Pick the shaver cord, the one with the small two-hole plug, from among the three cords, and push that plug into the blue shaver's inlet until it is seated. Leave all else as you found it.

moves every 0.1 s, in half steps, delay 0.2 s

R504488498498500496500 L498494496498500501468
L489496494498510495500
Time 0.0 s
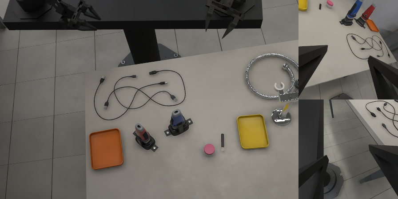C563 R413785474579555473477487404066 L536774445458547422409473532066

L471498489495524485500
L449502484493546470500
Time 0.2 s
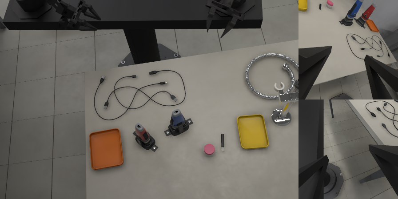C563 R413785474579555473476487404066 L535774445458547422409473532039

R504488498 L428504478487566458500
L418504476480580447500
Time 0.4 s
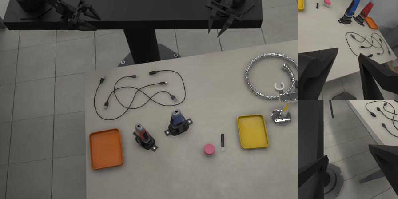C563 R413785474579555473476487404066 L534775445456548424410477538034

L414506476474590444500
L416504479467594442500
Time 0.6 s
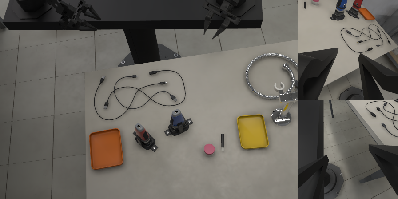C563 R413785474579555473476487404066 L528775443449552431416489554034

L419504482463596444500
L424502484461596448500
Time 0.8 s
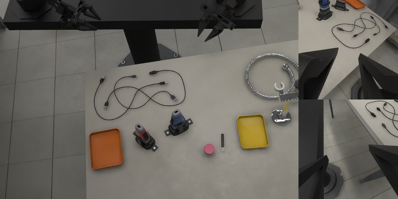C563 R413785474579555473476487404066 L520776441441557443437510577034

L428502482457598449500
L431502483456598452500
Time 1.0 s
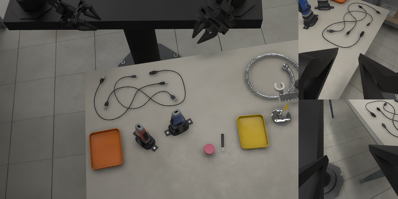C563 R413785474579555473476487404066 L515777441436561453461526588034

L433504482452598454500
L435504483451598456500
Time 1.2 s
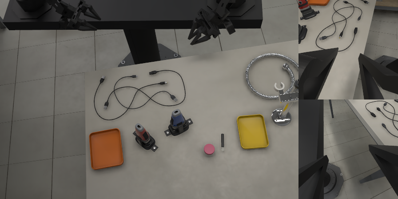C563 R413785474579555473476487404066 L509778440434565463489540591034

L437504483450600459500
L440502484451600461500
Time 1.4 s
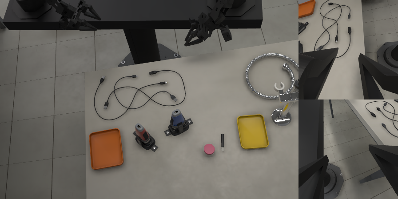C563 R413785474579555473476487404066 L505779439434570472518551584034

L440502484450600463500
L440502484451600465500
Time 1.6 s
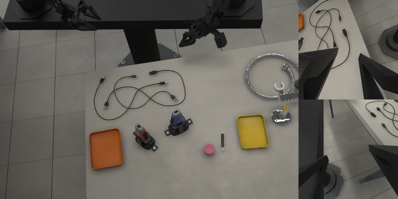C563 R413785474579555473476487404066 L500780438435574481545557569034

L440502484451600465500
L439502482449600466500
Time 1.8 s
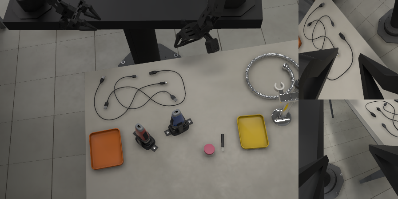C563 R413785474579555473476487404066 L496780437439578488566559546034

L440502484450602468500
L439502482450602468500
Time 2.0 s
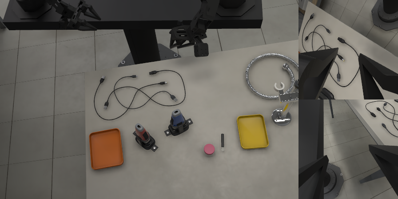C563 R413785474579555473476487404066 L492781436444583494581556518034

L437502483452602467500
L435504479452602467500
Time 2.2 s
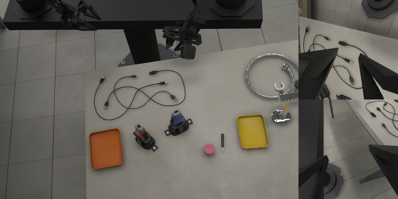C563 R413785474579555473476487404066 L488782435450587497586549487034

L433506478454604466500
L434512475456604465500
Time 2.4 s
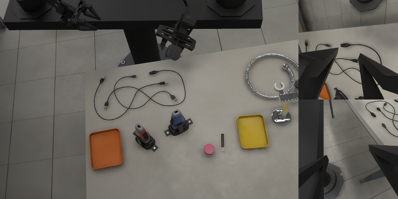C563 R413785474579555473476487404066 L483783434458591499583538459034

L434520475459604464500
L439532477463598462500
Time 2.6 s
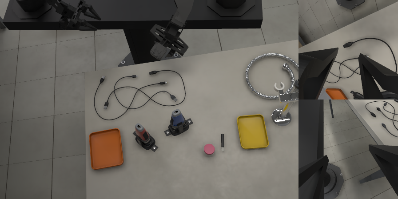C563 R413785474579555473476487404066 L479784432466594499570524433034

L444542479470590463500
L452548482479572468500
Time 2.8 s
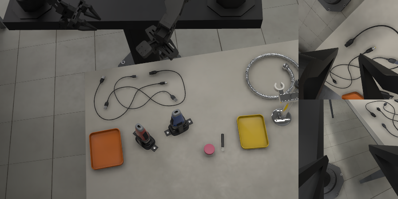C563 R413785474579555473476487404066 L475786431473596498556513418034

L459548483487548477500
L470536487493526485500
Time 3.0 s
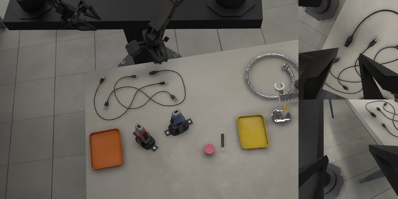C563 R413785474579555473476487404066 L471792430484599495531500405034

L480520489
L488502492497506499500
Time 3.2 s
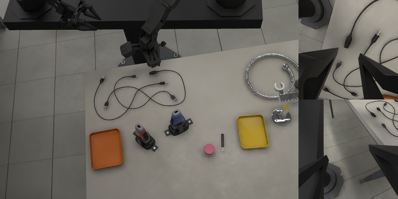C563 R413785474579555473476487404066 L468796429489599495522497402034

hold
hold
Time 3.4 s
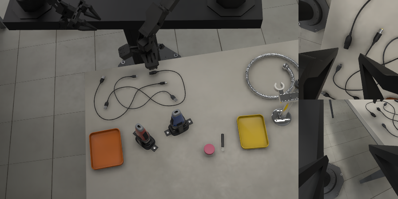C563 R413785474579555473476487404066 L468798429491599495520497402034

L495498494499502503500
L498516496500502500500
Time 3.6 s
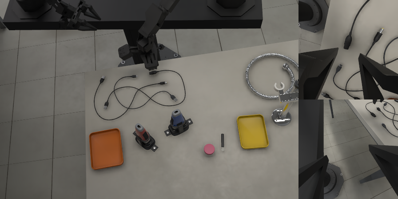C563 R413785474579555473476487404066 L468798429491599495519497402034

L503536497504502498500
L505550498504502498500
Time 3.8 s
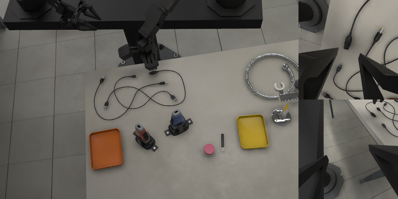C563 R413785474579555473476487404066 L468798429491599495519497402034

L507556497505502498500
L505550498
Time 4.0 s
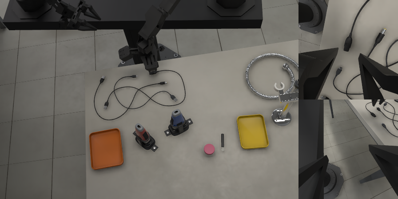C563 R413785474579555473476487404066 L468801429492600496518498402034

L504536498
L502520499
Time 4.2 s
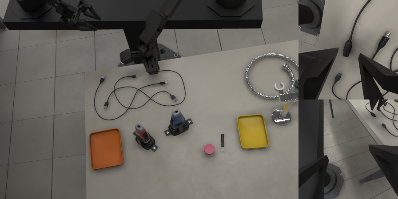C563 R413785474579555473476487404066 L469806429493600498518499402034

hold
L499500498
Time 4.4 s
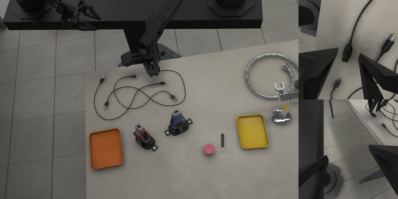C563 R413785474579555473476487404066 L469809429493600498517500402034

hold
L501498497
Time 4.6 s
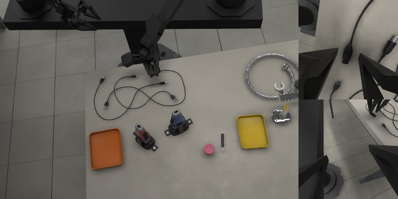C563 R413785474579555473476487404066 L469810429493600498517500402034

L502500499500500500500
L504502498
hold
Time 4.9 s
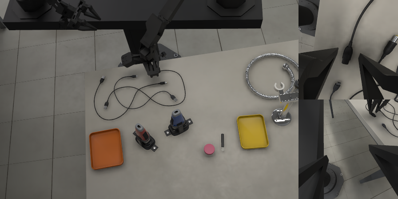C563 R413785474579555473476487404066 L469810429493600498517500402034

L502502499
L499504498500500500466
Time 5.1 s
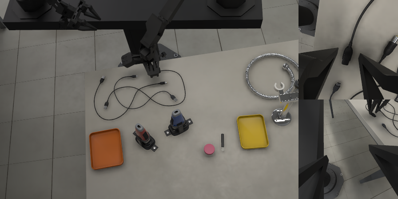C563 R413785474579555473476487404066 L469811429494600499517500402034

hold
hold
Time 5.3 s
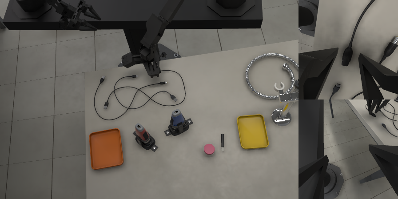C563 R413785474579555473476487404066 L469811429494600499517500402034

hold
hold
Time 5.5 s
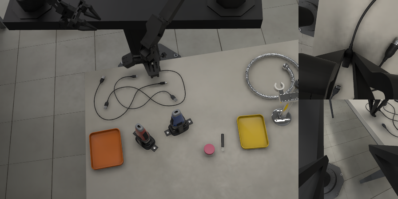C563 R413785474579555473476487404066 L469811429494600499517500402012

hold
L498476496495500504500
L498450492492502506500
L502412486480510505500
L505374473469518503500
L508346459455530498500
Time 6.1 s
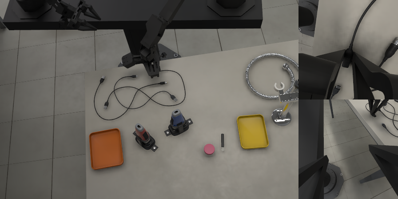C563 R413785474579555473476487404066 L470811429494600499517500401012

L511340451448540488500
L515352447444544479500
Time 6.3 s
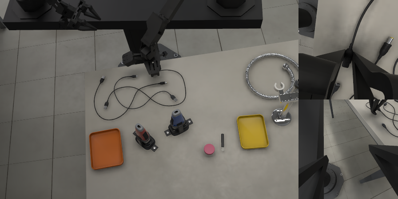C563 R413785474579555473476487404066 L471807428495600495514496401012

L518360443444546473500
L518366439444544469500
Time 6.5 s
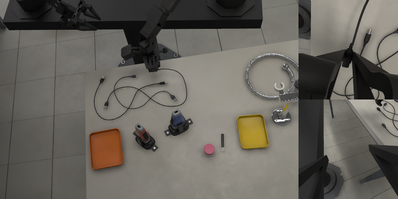C563 R413785474579555473476487404066 L472796424498598481501481402012

L519370436446542463500
L524378432447538461500
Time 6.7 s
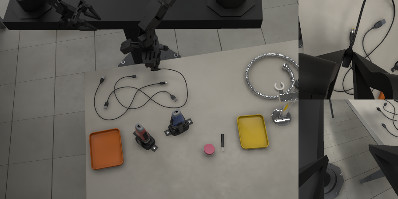C563 R413785474579555473476487404066 L475790420504595469486470406012

L527386428450536457500
L531392424451534454500
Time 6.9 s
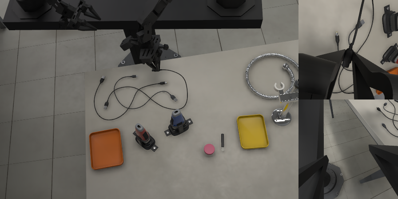C563 R413785474579555473476487404066 L477784416511590457472461412012

L533396423453530449500
L538402423455528446500
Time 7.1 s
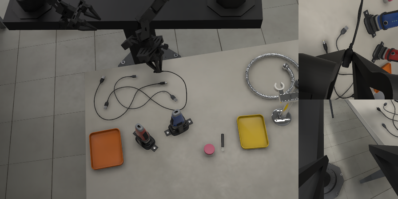C563 R413785474579555473476487404066 L479779410518582446458457420012

L539412423456524443500
L542424424459522440500
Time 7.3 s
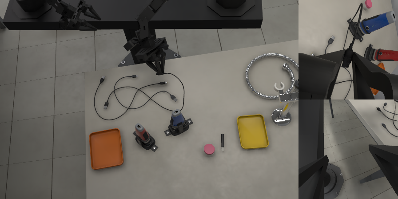C563 R413785474579555473476487404066 L482773405524572435445455430013

L543434421462518436500
L546438417464516435500
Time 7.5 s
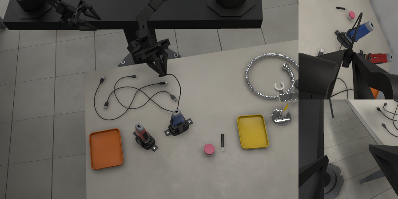C563 R413785474579555473476487404066 L485767399529561426433458439013

L546442413466512434500
L544448405467510432500
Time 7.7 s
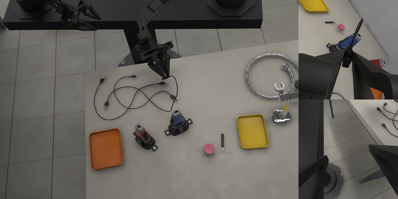C563 R413785474579555473476487404066 L488764395533551421426462444013

L544460399467508432500
L536480396471504436500
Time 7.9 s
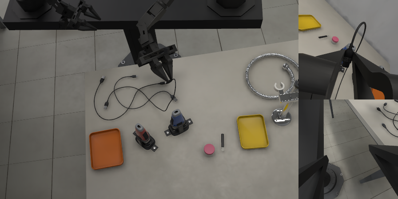C563 R413785474579555473476487404066 L492761387539535415416475451013

L528498397476502447500
L520510409482498464500
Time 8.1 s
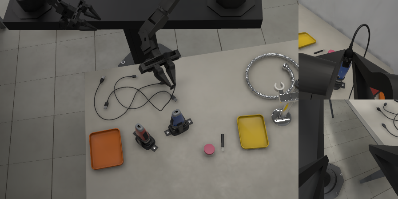C563 R413785474579555473476487404066 L496759380542520412412488455013

L514512425485496482500
L511502451
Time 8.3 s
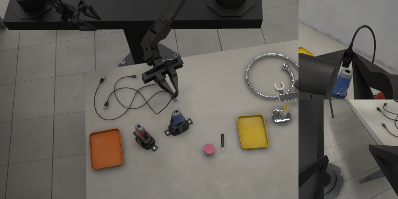C563 R413785474579555473476487404066 L498760372544509411410498456013

hold
hold
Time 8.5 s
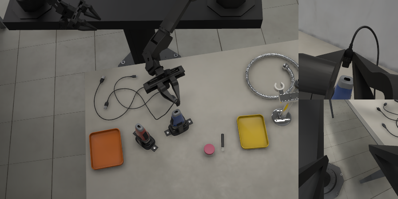C563 R413785474579555473476487404066 L499763367545505411411501455013

L499480494
L498482495
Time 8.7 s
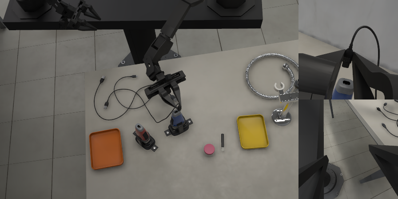C563 R413785474579555473476487404066 L499764365546504411411501454013

L493488499496500500500
L486496502497502499500
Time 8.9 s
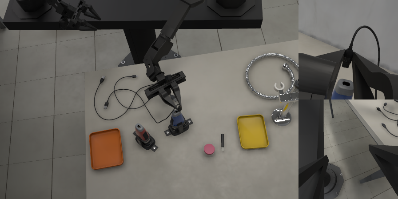C563 R413785474579555473476487404066 L499764365546504411411501454013

L481502507499504498500
L476504511501504497500
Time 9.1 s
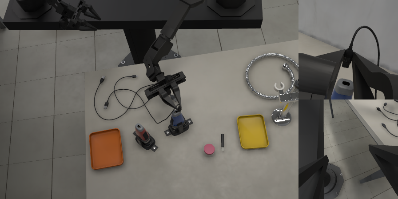C563 R413785474579555473476487404066 L499764365546504411411501454013

L482506508
L488508508501502497500
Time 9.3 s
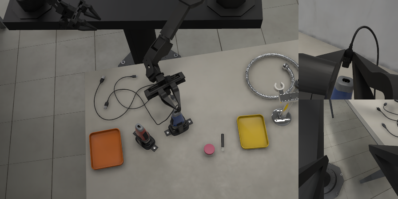C563 R413785474579555473476487404066 L498765365545504411411502455013

hold
hold
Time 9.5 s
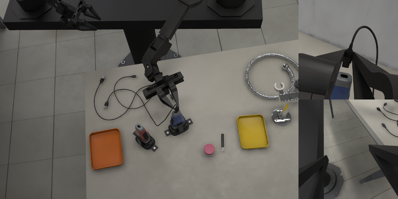C563 R413785474579555473476487404066 L497766366544505410410503456013

L499494503
hold
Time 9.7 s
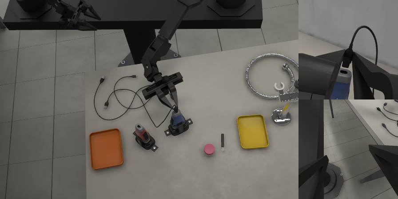C563 R413785474579555473476487404066 L496768366544505410410504456013

L498494501497500499500
L499494503
L497496503
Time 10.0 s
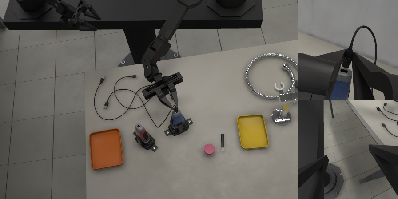C563 R413785474579555473476487404066 L496768366544505410410504456013

L497496503499500498500
L497500503
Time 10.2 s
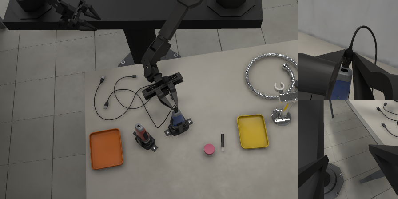C563 R413785474579555473476487404066 L496769366544505410410504456013

L499500503
L501500502499500498500
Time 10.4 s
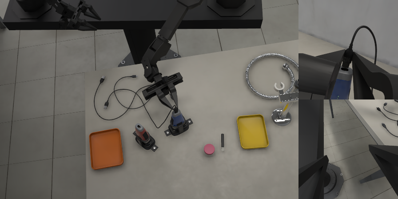C563 R413785474579555473476487404066 L496769367544505410410504456013

L501498502499500498500
L500498500499500498500
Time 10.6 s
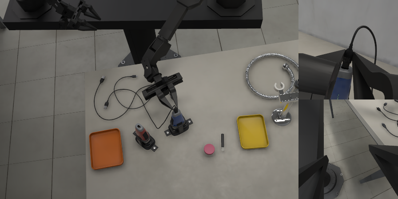C563 R413785474579555473476487404066 L496770367544505410410505456013

L500502500
L500504500
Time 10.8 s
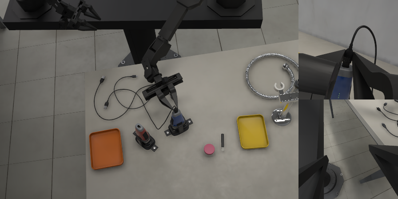C563 R413785474579555473476487404066 L496770367544505410410505456013

L501504502502500499500
hold
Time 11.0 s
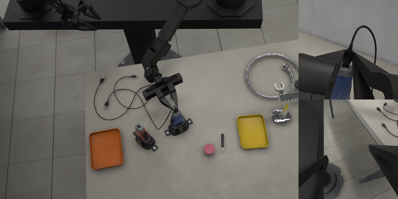C563 R413785474579555473476487404066 L496771367544505410410506456013

hold
L499514503503500501500
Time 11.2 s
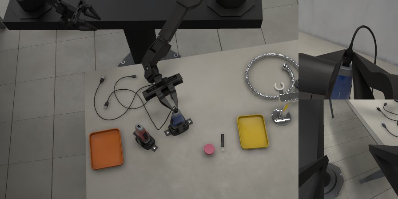C563 R413785474579555473476487404066 L496771367544505410410506456013

L499528503504500500500
L499540503507500501500
L499550503509500500500
L500558504512500501500
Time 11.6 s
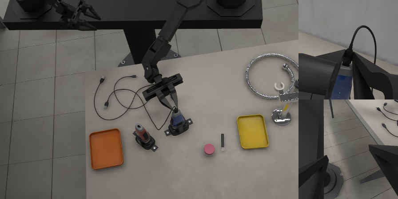C563 R413785474579555473476487404066 L496771367544505410410506456013

L500562504
L501562506512500501500
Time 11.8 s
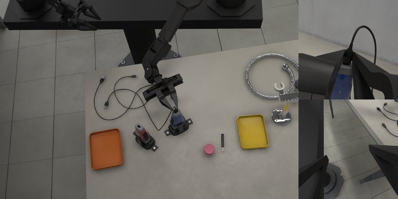C563 R413785474579555473476487404066 L496772366544505410410506456013

L502566508513500500500
L502568508
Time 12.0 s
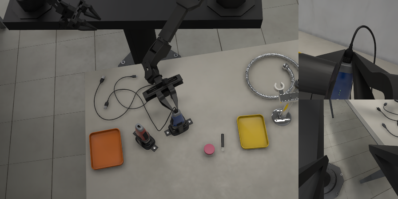C563 R413785474579555473476487404066 L496773366544505410410506456013

hold
hold
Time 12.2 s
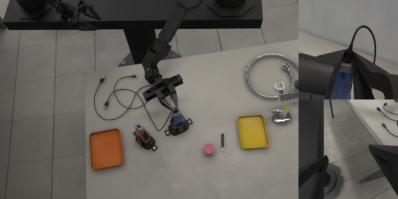C563 R413785474579555473476487404066 L496773366544505410410505456012

L502532504508500498500
L502504499502500499524
L502496499500500500500
hold
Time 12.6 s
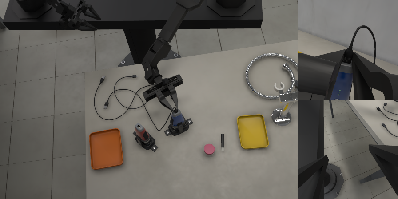C563 R413785474579555473476487404066 L496773366544506410410505456015

hold
L500472500
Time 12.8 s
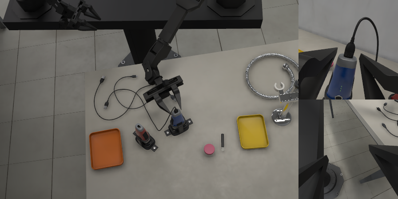C563 R413785474579555473476487404066 L496775367544507410410506456036

L492446512491500504500
L482418532488500508500
L469400558
L461382577
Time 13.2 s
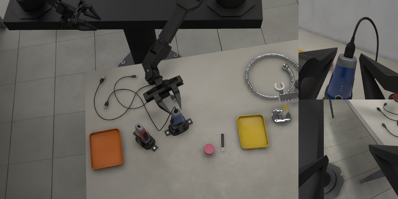C563 R413785474579555473476487404066 L496775367544507411410507456036

L458378585
L460384585
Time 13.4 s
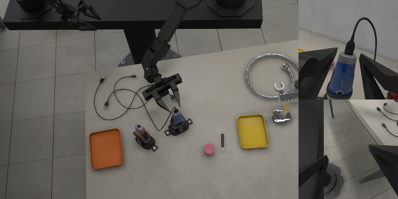C563 R413785474579555473476487404066 L494772371544506411410506456036

L467394572
L476406557
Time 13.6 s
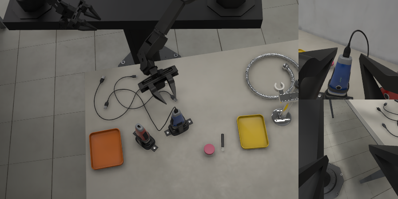C563 R413785474579555473476487404066 L490767378544506410410505456036

L487422539
hold
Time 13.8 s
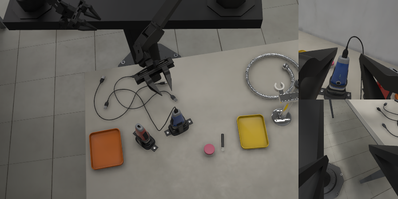C563 R413785474579555473476487404066 L487763383544505410410505456036

hold
hold
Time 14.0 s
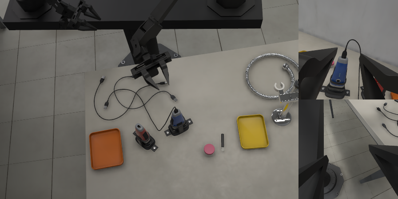C563 R413785474579555473476487404066 L486761385544505410410505456036

hold
hold
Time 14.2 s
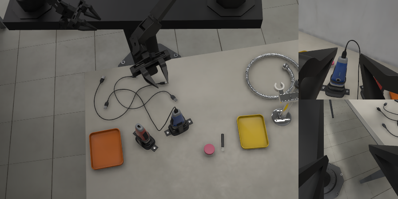C563 R413785474579555473476487404066 L486761386544505410410505456036

hold
hold
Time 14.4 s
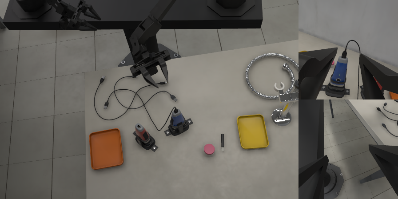C563 R413785474579555473476487404066 L486761386544505410410505456036

hold
hold
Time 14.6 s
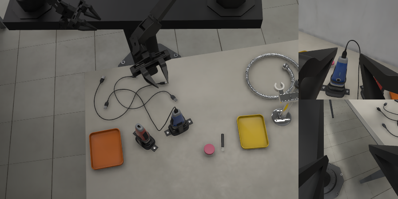C563 R413785474579555473476487404066 L486761386544505410410505456036

hold
hold
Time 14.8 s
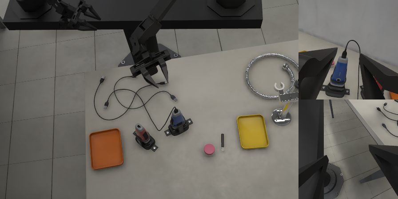C563 R413785474579555473476487404066 L486761386544505410410505456036

hold
hold
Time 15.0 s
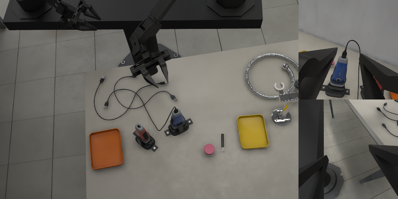C563 R413785474579555473476487404066 L486761386544505410410505456036

done
